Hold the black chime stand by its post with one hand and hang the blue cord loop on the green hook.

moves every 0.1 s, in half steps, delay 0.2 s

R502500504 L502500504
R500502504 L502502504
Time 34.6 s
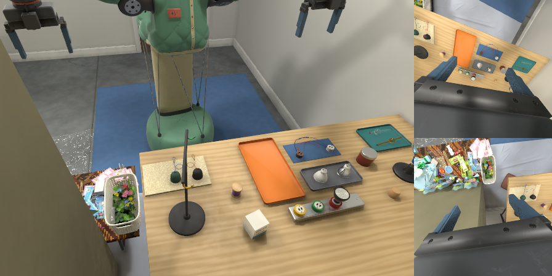C544 R391594427500600500594500534110e318538532 L589584457500600500594500534110e628550576

R500508504e514504486 L500510504e492514486
R502518504e514514486 L500520502e492524486
R502526502e514524486 L502528502e492532486
R502534502e514530486 L502534502e492538486
R500542504e512536488 L502542504e494544486
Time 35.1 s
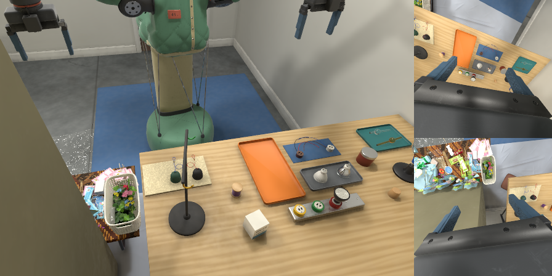C544 R391596427500600500594500534110e318540532 L589587457500600500594500534110e628552576

R500548504e512538486 L502550504e496548486
R502544504e512536486 L500546504e494546486
R502544504e512538486 L500546504e494546486
R500540502e512536486 L502542502e494544486
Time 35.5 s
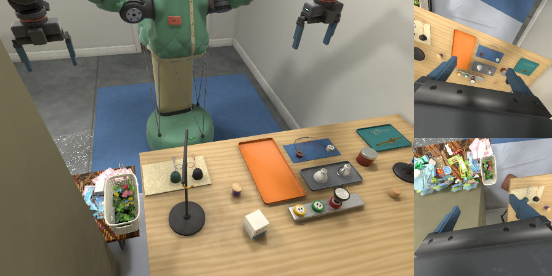C544 R391605427500600500594500534110e318549532 L589595457500600500594500534110e628561576

R500536502e512532488 L502538502e492542486
R502538504e514534488 L502538504e492542488
R502540504e512536488 L502542504e492546488
R500538504e512538488 L502542504e492546486
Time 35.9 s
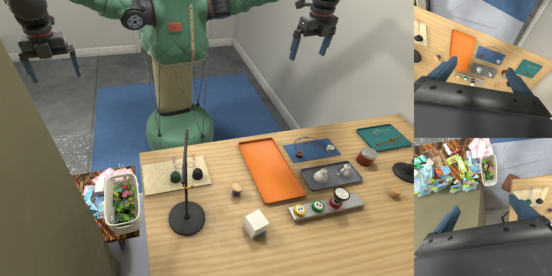C544 R391614427500600500594500534110e318558532 L589605456500600500594500534110e628570576

R500540502e512538488 L500542502e492546486
R502542502e512538486 L500542502e494546486
R502540504e512534486 L502540504e494544488
R500538504e512534488 L502540504e494542488
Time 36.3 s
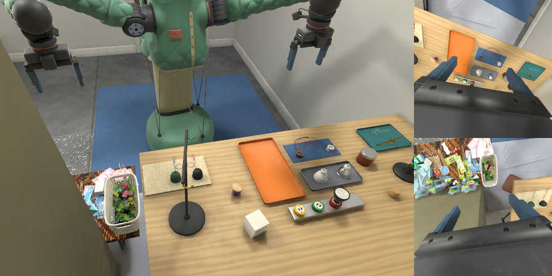C544 R391623427500600500594500534110e318567532 L589614457500600500594500534110e628579576

R500536504e512534488 L502538504e492542488
R500536502e512536488 L500538502e492544488
R502540502e512536488 L500542502e492546488
R502542502e512536488 L500544502e494544488
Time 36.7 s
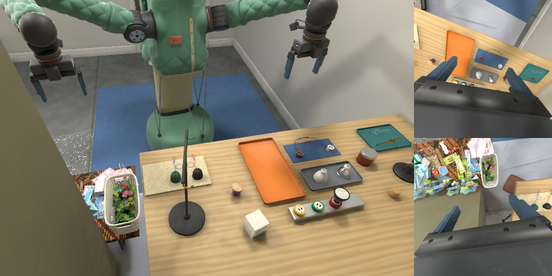C544 R391632427500600500594500534110e318575532 L589623457500600500594500534110e628587576

R502538504e512536488 L502540504e494542488
R500536504e512534488 L502536504e494542488
R500538504e512534488 L502538504e494542488
R502538502e512534488 L502540502e494542488
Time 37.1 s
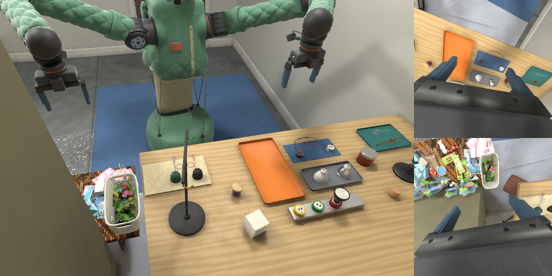C544 R391641427500600500594500534110e318584531 L589632457500600500594500534110e628596576

R502538502e512536488 L500540502e494544488
R500536502e512534490 L500538502e494542488
R500538504e510536490 L502540504e494544488
R502538504e510536488 L502538502e494544488
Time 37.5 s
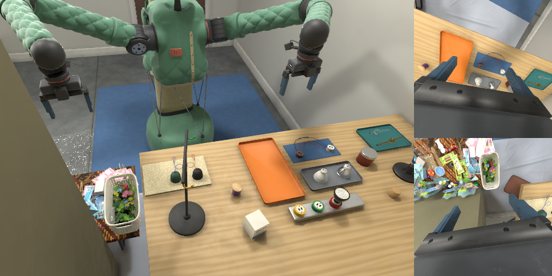C544 R391649427500600500594500534110e319593531 L589640457500600500594500534110e628605576

R502536502e512534488 L500536502e494540488
R500532502e512532490 L500534502e492538488
R500522504e514528492 L502524502e490534490
R502512504e512516490 L502514504e492522490
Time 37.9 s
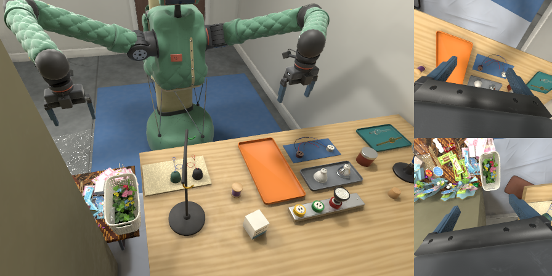C544 R391658427500600500594500534110e319601531 L589648457500600500594500534110e628613576

L500506504
hold
hold
R500502502
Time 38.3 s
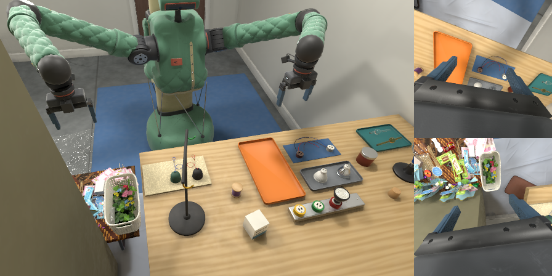C544 R391661427500600500594500534110e319606532 L590651457500600500594500534110e627617576

hold
R502500500498500500460 L498502502
R512496494496496498460 L486504496
R524492485492492494460 L468506489498502500500
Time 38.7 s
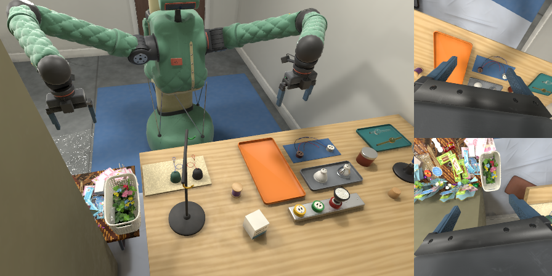C544 R391661427500600500594500534110e319606532 L589652457500600500594500534110e627617576

R543486469486488488465 L447512480498504500500
R557480458483486483500 L427516472496506500500
R566478450479482481500 L415518465496506500500e454494445
R574474444477480479500 L403516461496506500500
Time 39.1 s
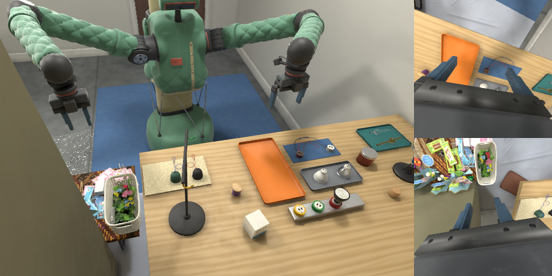C544 R398659421507600493591497541050e320606530 L580653453500600499595500532110e625617572

R576474444477480479500 L401514461496506500500
R576474444475480479500 L403518461496506500500
R578472446475478477500 L403518463496506500500e440502436
R576470446475480477500 L403518463496506500500e436502438
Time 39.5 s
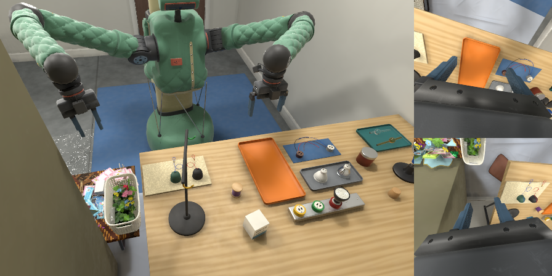C544 R414653408523595479583492555050e325606524 L559657444501600497596500528110e615616561

R576470446475480477500 L401516461496506500500e432506438
R576472446475480479500 L403518463496506500500e432510438
R576472446475480479500 L405518463494506500500e430510440
R578468446475478477500 L403518461494508500500e424512440
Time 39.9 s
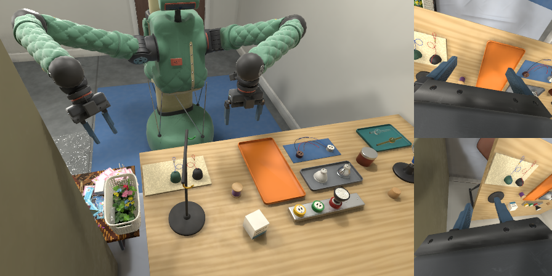C544 R430647396542585468572490569050e330609516 L537660435501600495597500524110e602616549

R574470448477480477500 L405518463496506500500
R578472448477480477500 L403516463496506500500
R586478445475480479500 L401516461496506500500
R590488443477482479500 L403516461496506500500
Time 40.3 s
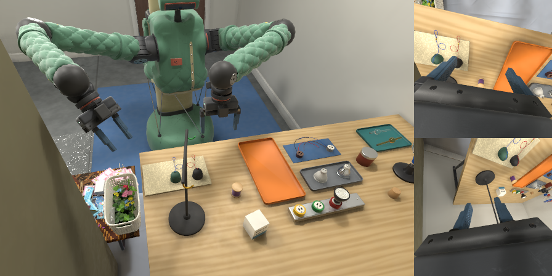C544 R446640384560571462559493580050e337614507 L515664426501600492598500519110e587617538

R594502445481484483500 L403518463494506500500e406518451
R592516449486488488500 L405518463494506500500e403518455
R581528459490494492500 L413512467496506500500
R569534468494498494500 L425512472496506500500
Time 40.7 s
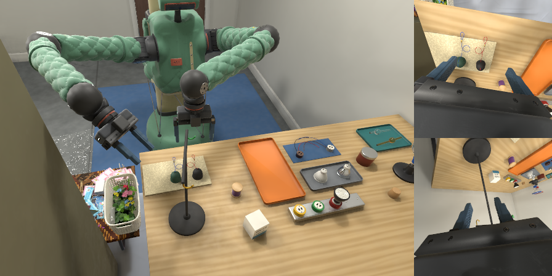C544 R466639370573557462547499588050e349621495 L493668417501599489599500514110e569620528

R551528480 L445508480
R532518487 L466506487498502500500
R514508496 L486502496
hold
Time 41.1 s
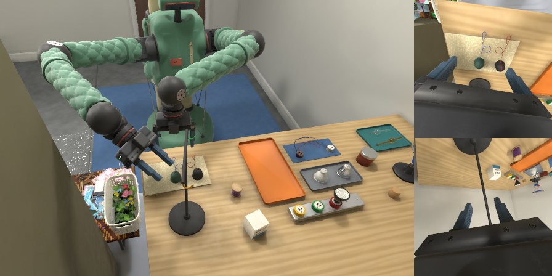C544 R479646363576553462545500589050e360626486 L478670411501599487599500511110e553623522

L502500504498500500500
hold
hold
hold
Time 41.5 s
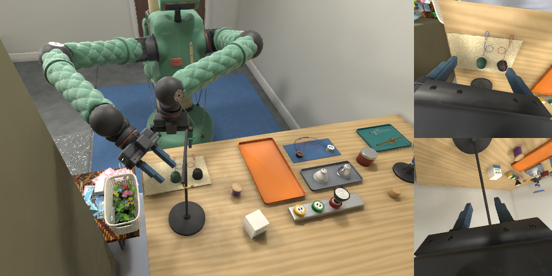C544 R480647363576553461545500589050e362627486 L477670411501599486599500510110e551623521

hold
R502498504 L500500504
R502498506
L502500504
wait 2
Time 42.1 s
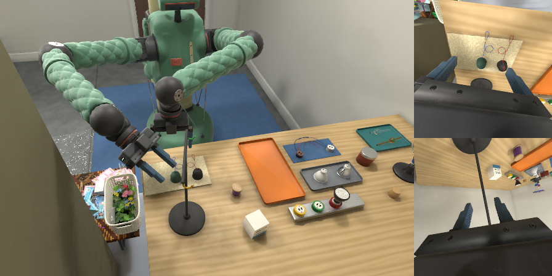C544 R480646363576553461545500589050e362627486 L477670411501599486599500510110e551623521

R502500502 L502502504500500500460
R510504498 L500508504500500500460
R522512495 L500514504500500500460
R534522489 L502522506500500500460
R542528485 L502530508500500500460
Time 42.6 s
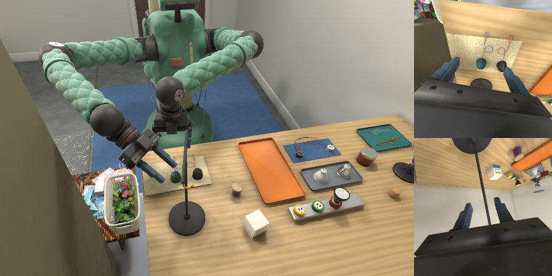C544 R481647363576553461545500589050e363627485 L477671411501599486599500510089e551623521

R547532481 L500540508500500500460
R545530483 L500548510502498500466
R534524487 L502550510
R524512495500500500460 L502548510e500526490
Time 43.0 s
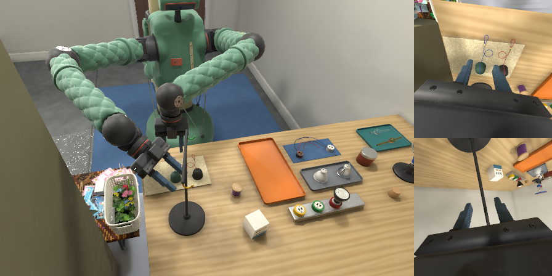C544 R489652359576553462545500589050e371629481 L477678412501599487599500510034e553626520

R512504498500500500460 L500540508e496522492
R504500502498500500460 L500532508
R500500504498500500476 L500524506
L502516504502498500500
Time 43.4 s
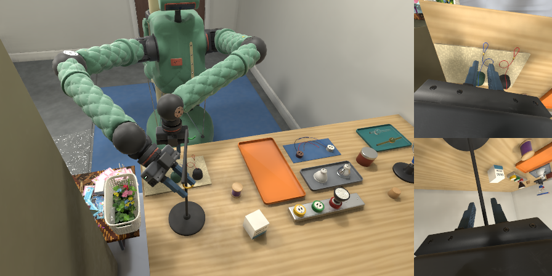C544 R495656356576553462545500589024e376631479 L477689413502599488599500511021e555629520

hold
R502500502 L500502504
hold
hold
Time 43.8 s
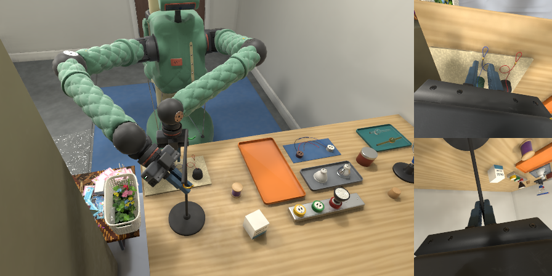C544 R495656356576553462545500589008e376631479 L477692414502599489599500512021e556631519

hold
L500512502498500502500
L500520500
L500522500
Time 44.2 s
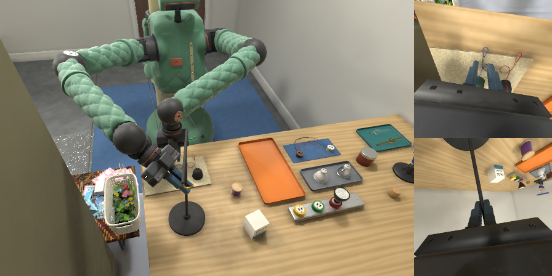C544 R495656356576553462545500589008e376632479 L477692414502599488599500512021e556631519

L500518500
L500510502
hold
L500502502
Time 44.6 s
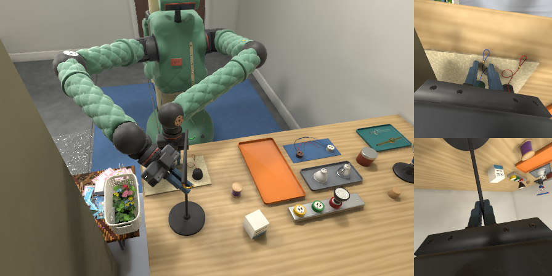C544 R495656356576553462545500589008e376632479 L477697413501599488599500512021e556633519

L502502502498500500478
hold
hold
hold
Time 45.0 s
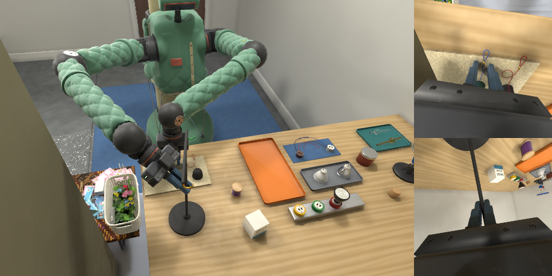C544 R495656356576553462545500589008e376632479 L477697413501599487599500512018e557633519

hold
L500500502500500500500
hold
hold
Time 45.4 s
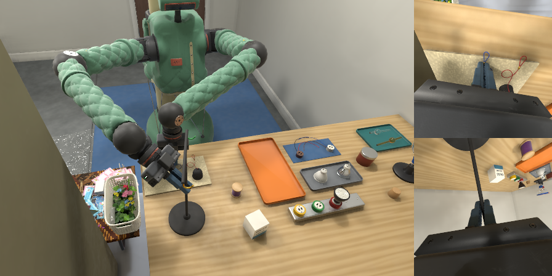C544 R495656356576553462545500589008e376632479 L477697413501599487599500512002e557633519

hold
L500486502
L502470500500498502500
L504454492500490508500
L505446484500482514500
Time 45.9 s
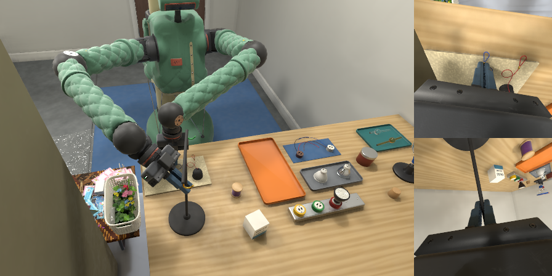C544 R495656356576553462545500589008e376632479 L477696413501599487599500512002e556633519

L507442478499476520500
L509448476497474522500
L509452474497472522500
L509450472499470524500e492506496
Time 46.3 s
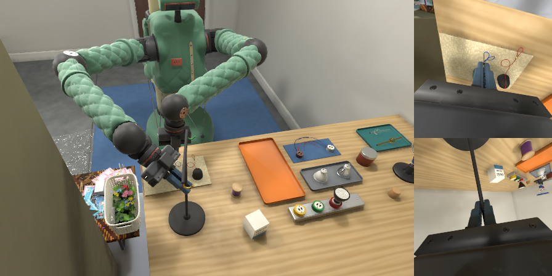C544 R495656356576553462545500589008e376632479 L478684410493599487596510524002e557631519

L509448474497472524500
L509448474497472524500
L509450474499472524500
L509450476499472524500
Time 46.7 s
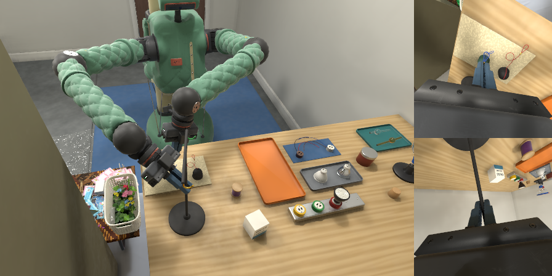C544 R495656356576553462545500589008e376631479 L479673403480596483586526544002e558630520

L507450480499472524500
L507446482501472524500
L504446486503474524500
L502446492503474526500
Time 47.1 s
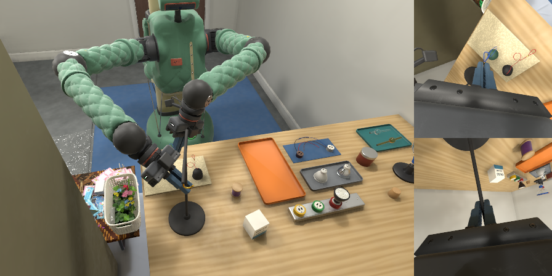C544 R495656356576553462545500589008e376631479 L481662398467591477568540561002e560629521

L504444496505474526500
L504442500507476526500
L502442502507476526500
L502442504507476528500e502498500
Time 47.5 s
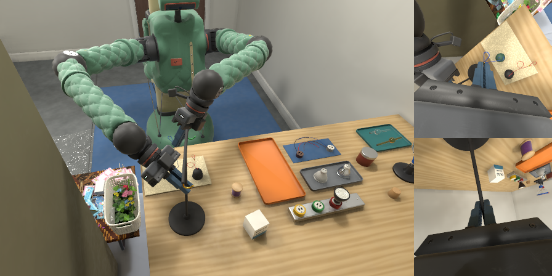C544 R495656356576553462545500589008e376632479 L482650395455585472546549574002e562628522

L500442506507478528500e502498500
L500440506509478528500
L500448504507480524500
L502456504505482522500
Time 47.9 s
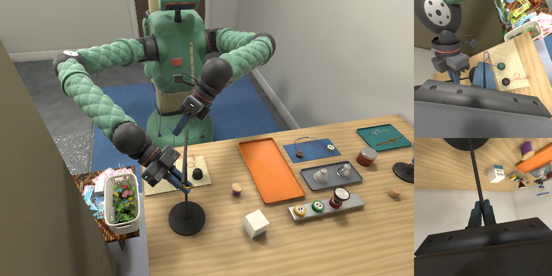C544 R495656356576553462545500589008e376632479 L482637395444576468521550584002e565626524

L502466504505488516500
L502478504504492510500
hold
L502496504
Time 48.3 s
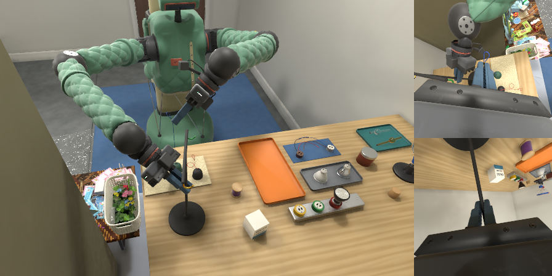C544 R495656356576553462545500589008e376632479 L482627395437569465502547588002e568624526

hold
hold
hold
hold
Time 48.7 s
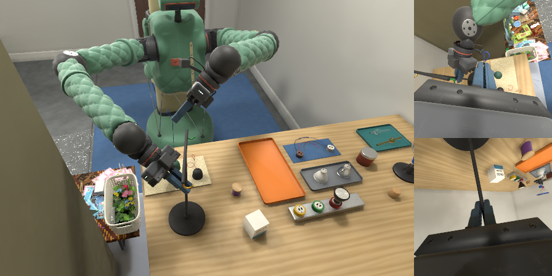C544 R495656356576553462545500589008e376632479 L482626395436568464500547588002e568624526

hold
hold
hold
hold
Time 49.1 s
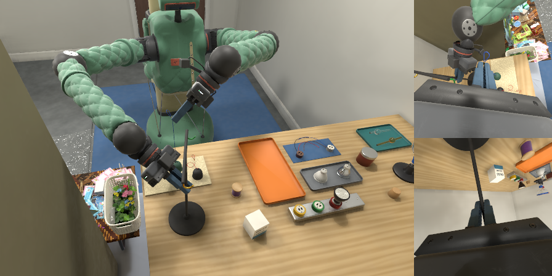C544 R495656356576553462545500589008e376632479 L482626395436568464500547588002e568624526

hold
hold
hold
hold
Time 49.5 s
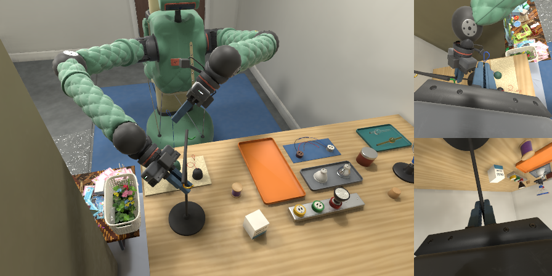C544 R495656356576553462545500589008e376632479 L482626395436568464500547588002e568624526

hold
hold
hold
hold
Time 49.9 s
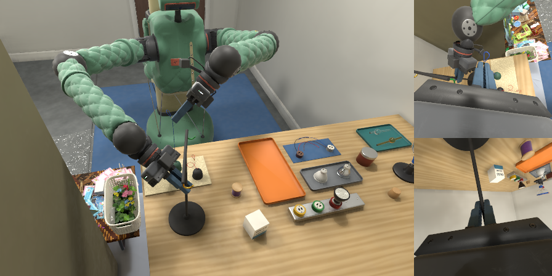C544 R495656356576553462545500589008e376632479 L482626395436568464500547588002e568624526

L504500502500498502500
L510500502502496504500
L516500503504496504500
L522498501506494506500
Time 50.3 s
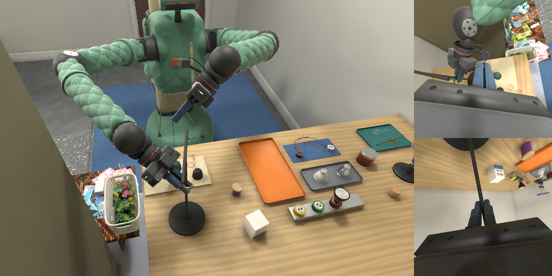C544 R495656356576553462545500589008e376632479 L482626395436568464499547588002e569624526

L530498499508492508500
L538498499510488508500
L544498497512486510500
L548496498514486512500
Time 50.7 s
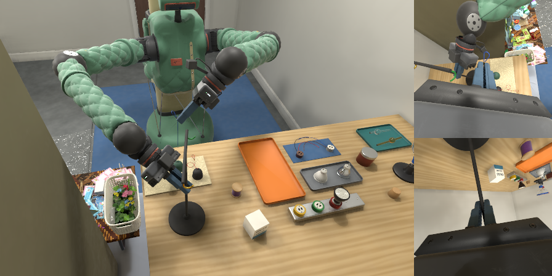C544 R495656356576553462545500589008e376632479 L486626394435566464493542590002e571625526

L556498496516484515500
L562496496517480517500
L564496496517480517500e508510500
L564496496517480517500
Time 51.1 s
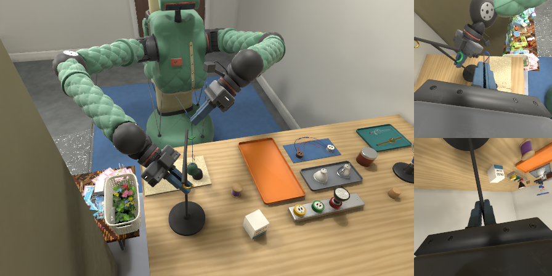C544 R495656356576553462545500589008e376632479 L497625393433564463479531593002e576627528

L558496496518480515500
L550498496516484515500
L546498497512486512500
L540500499510488510500
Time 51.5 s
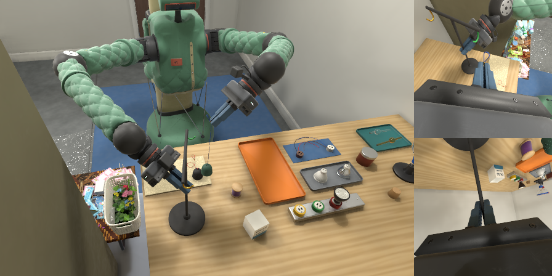C544 R495656356576553462545500589008e376632479 L510625391431561461462515591002e581627530

L530498501508490508500
L522500501506492506500
L516500501504496504500
L510500502504498502500
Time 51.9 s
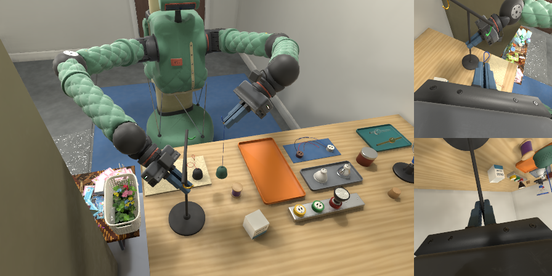C544 R495656356576553462545500589008e376632479 L519624390430559460453504588002e584629531

hold
hold
hold
hold
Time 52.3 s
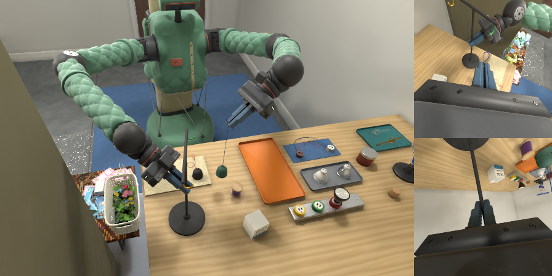C544 R495656356576553462545500589008e376632479 L521624390430559460451500587002e585629531

hold
hold
hold
hold
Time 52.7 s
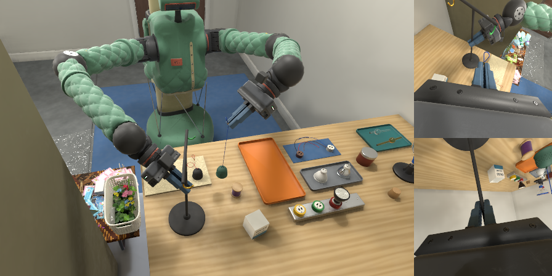C544 R495656356576553462545500589008e376632479 L521624390430559460451500587002e585629531

hold
hold
hold
hold
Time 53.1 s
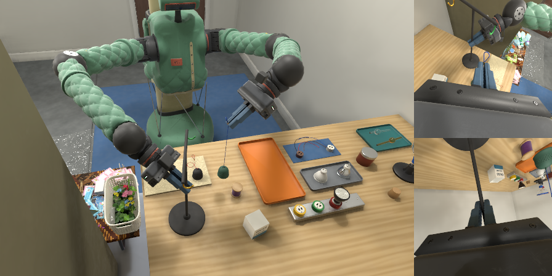C544 R495656356576553462545500589008e376632479 L521624390430559460451500587002e585629531

hold
hold
hold
hold
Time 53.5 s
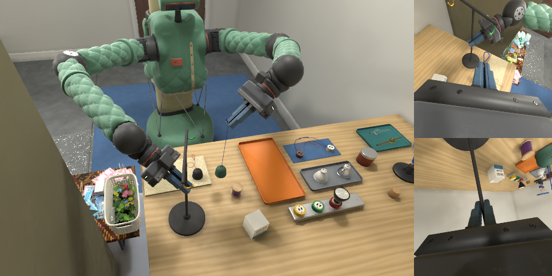C544 R495656356576553462545500589008e376632479 L521624390430559460451500587002e585629531

hold
hold
hold
hold
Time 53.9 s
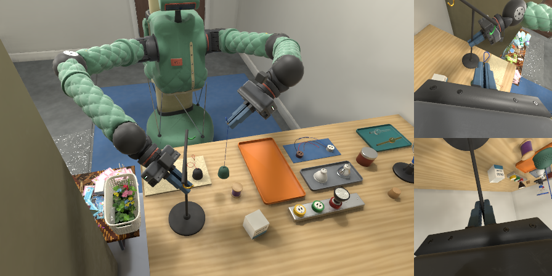C544 R495656356576553462545500589008e376632479 L521624390430559460451500587002e585629531

hold
hold
hold
L498500500
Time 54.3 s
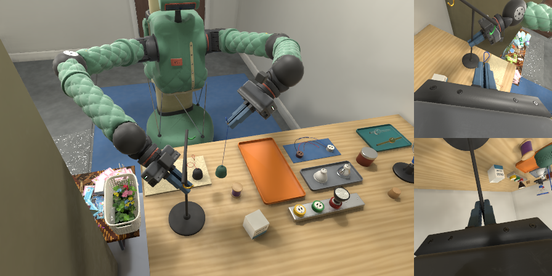C544 R495656356576553462545500589008e376632479 L521624390430559460451500587002e585629531

L492502498
L484506493
L480508491
L476510489
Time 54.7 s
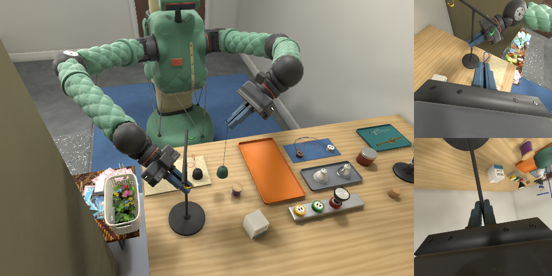C544 R495656356576553462545500589008e376632479 L520625389430559460451500587002e583629530

L474508487
L468510485
L465512483
L469512483
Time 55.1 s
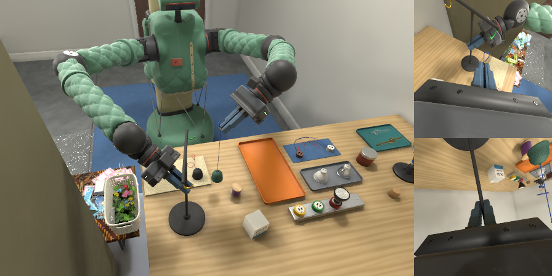C544 R495656356576553462545500589008e376632479 L515627386430559460451500587002e578630527

L472510485
L476508489
L480508491
L484506495
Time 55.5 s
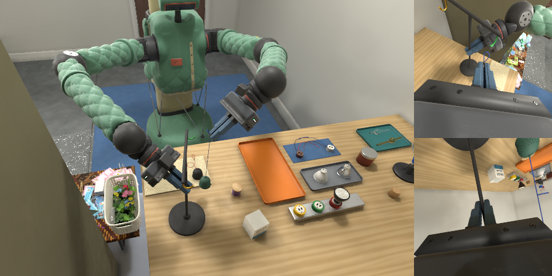C544 R495656356576553462545500589008e376632479 L508629381430559460451500587002e570631524

L490504500
L498502502
hold
hold
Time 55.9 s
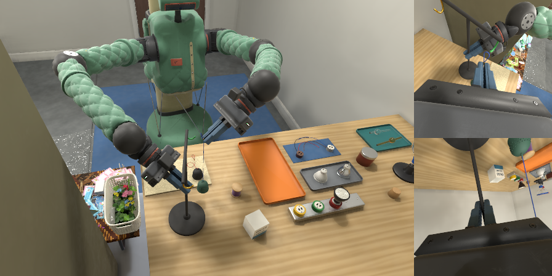C544 R495656356576553462545500589008e376632479 L504630379430559460451500587002e566632522

hold
hold
hold
L502500506
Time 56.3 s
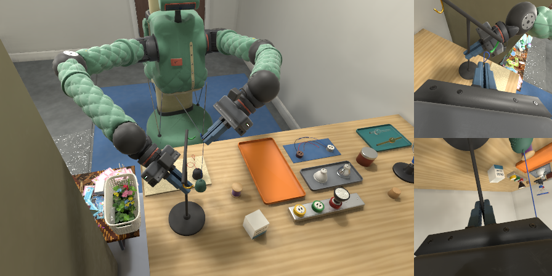C544 R495656356576553462545500589008e376632479 L504630379430559460451500587002e566632522

hold
hold
hold
hold
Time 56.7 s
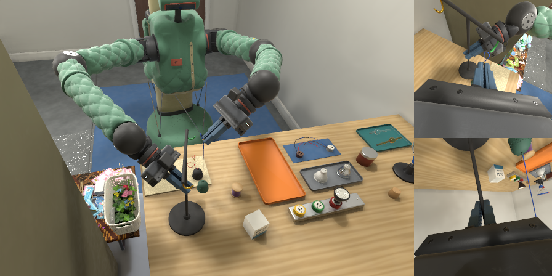C544 R495656356576553462545500589008e376632479 L504630379430559460451500587002e566632522

hold
hold
hold
hold
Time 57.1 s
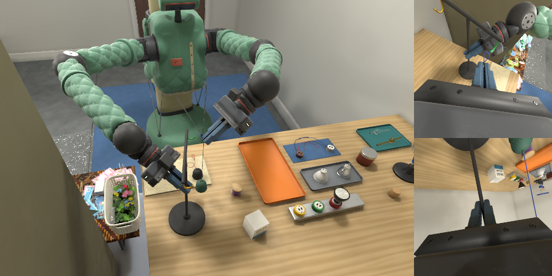C544 R495656356576553462545500589008e376632479 L504630379430559460451500587002e566632522

hold
hold
hold
hold
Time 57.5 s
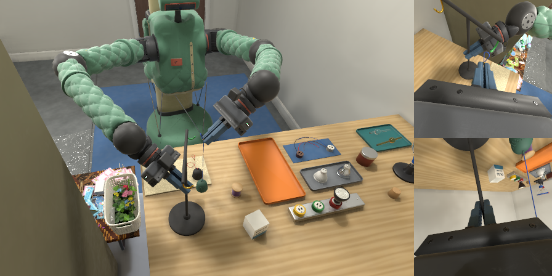C544 R495656356576553462545500589008e376632479 L504630379430559460451500587002e566632522

hold
L498500506
L494502506
L492502504
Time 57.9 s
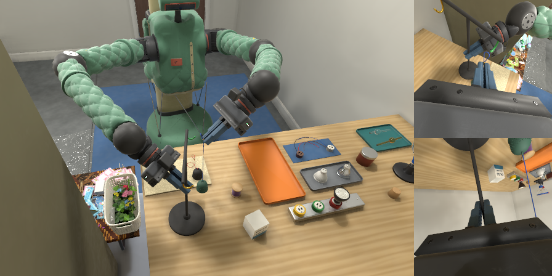C544 R495656356576553462545500589008e376632479 L504630379430559460451500587002e566632522

L492502504
L492504504
L492506504
L488506506
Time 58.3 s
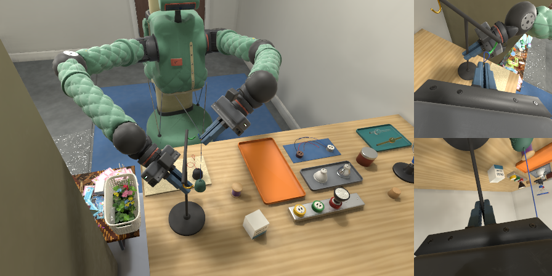C544 R495656356576553462545500589008e376632479 L502631379430559460451500587002e566632522

L486506506
L488506504
L490506502
L492506504
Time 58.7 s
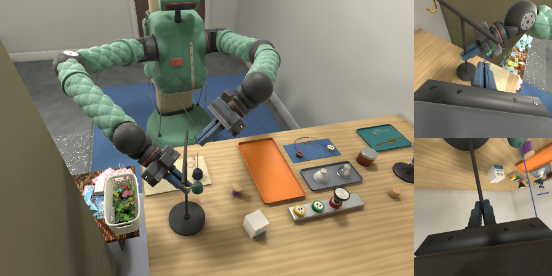C544 R495656356576553462545500589008e376632479 L500632379430559460450500587002e565633521

L494506504
L496506504
L496504502
hold
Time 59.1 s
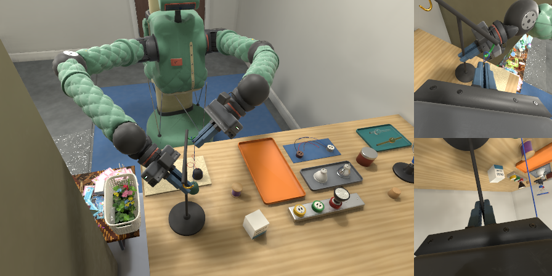C544 R495656356576553462545500589008e376632479 L498634379430559460451500587002e565633521

hold
hold
hold
hold
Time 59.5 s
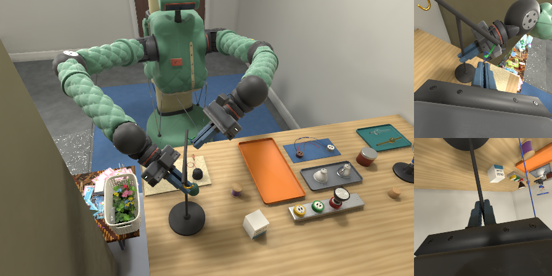C544 R495656356576553462545500589008e376632479 L497634379430559460451500587002e564634521

L500500504500500500525
hold
hold
hold
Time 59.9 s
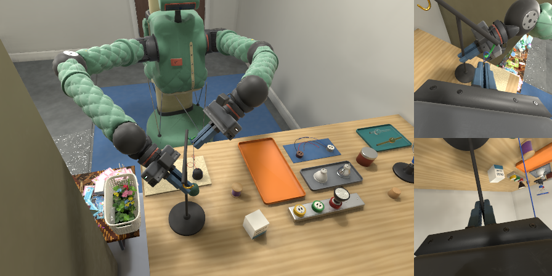C544 R495656356576553462545500589008e376632479 L497634378430559460451500587008e564634521

L502500506
hold
hold
L508494506
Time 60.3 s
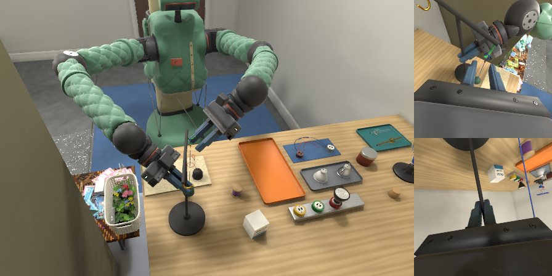C544 R495656356576553462545500589008e376632479 L497634379430559460451500587027e564634521

R502500504500500502540 L516488513
R502500504500500502540 L527478521
R502500504500500500540 L537470525e510490508
R500498502500500500523 L549460532
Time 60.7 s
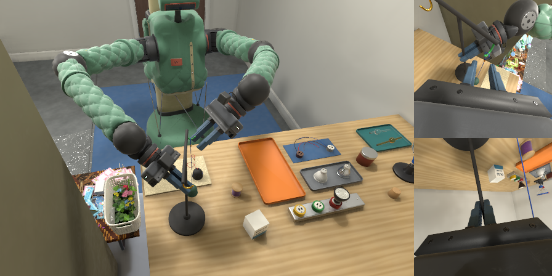C544 R495656356576553462545500589008e376631479 L498633379430559460451500587027e566633521

L555452536
R494494508 L555456534
R486488512 L545464529
R472480515 L529474523
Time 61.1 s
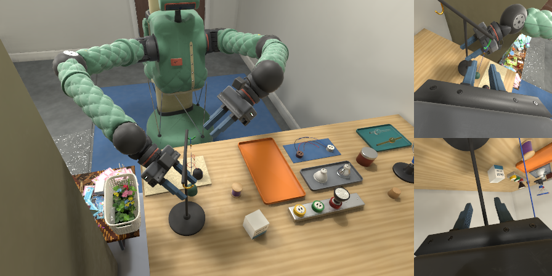C544 R495656356576553462545500589049e376631479 L508625385430559460451500587027e574628526

R461472521 L521482517
R451464528 L512492510
R443458532
R445462530
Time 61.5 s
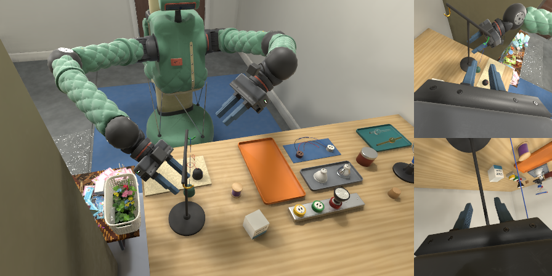C544 R489652359576553462545500589049e370629482 L515619389430559460451500587027e580625530

R453466527
R465476521 L502500504
R480484515 L502500504
R490490508
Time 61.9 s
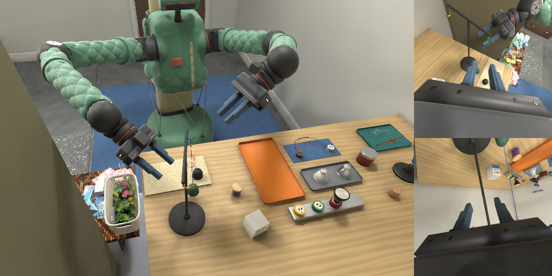C544 R477644365576553462545500589049e358626487 L516618390430559460451500587027e580625530

hold
R502500504
hold
hold
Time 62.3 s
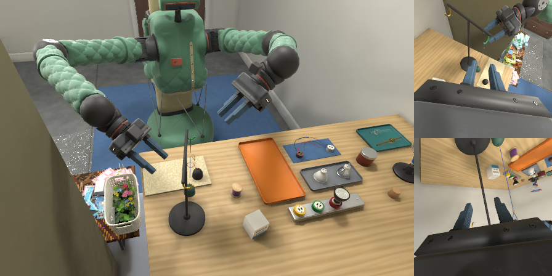C544 R474642367576553462545500589049e356625489 L516618390430559460451500587027e580625530

hold
L502500504
R502500502
hold
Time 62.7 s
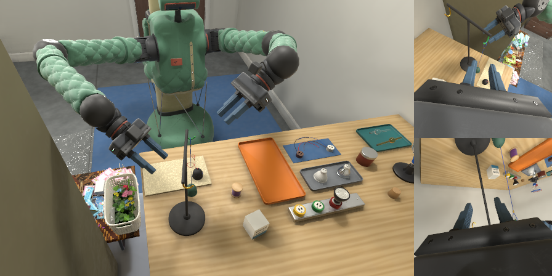C544 R474642367576553462545500589049e355625489 L516618390430559460451500587027e580625530

hold
R500498504
hold
hold
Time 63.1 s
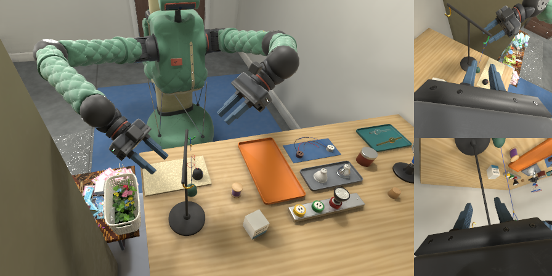C544 R474642367576553462545500589049e356625489 L516618390430559460451500587027e580625530

hold
hold
hold
hold
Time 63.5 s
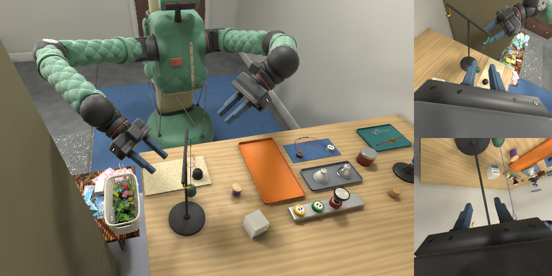C544 R474642367576553462545500589049e356625489 L516618390430559460451500587027e580625530

hold
hold
hold
hold
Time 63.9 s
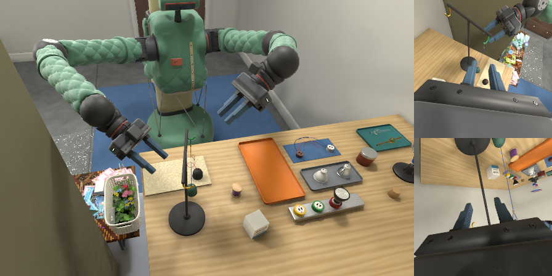C544 R474642367576553462545500589049e356625489 L516618390430559460451500587027e580625530

hold
hold
hold
hold
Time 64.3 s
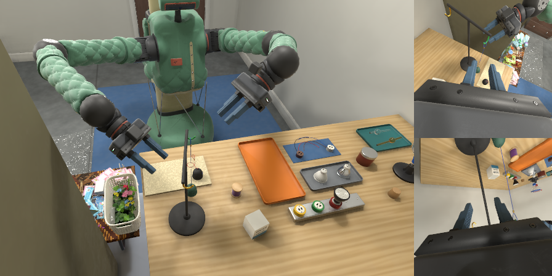C544 R474642367576553462545500589049e356625489 L516618390430559460451500587027e580625530

done
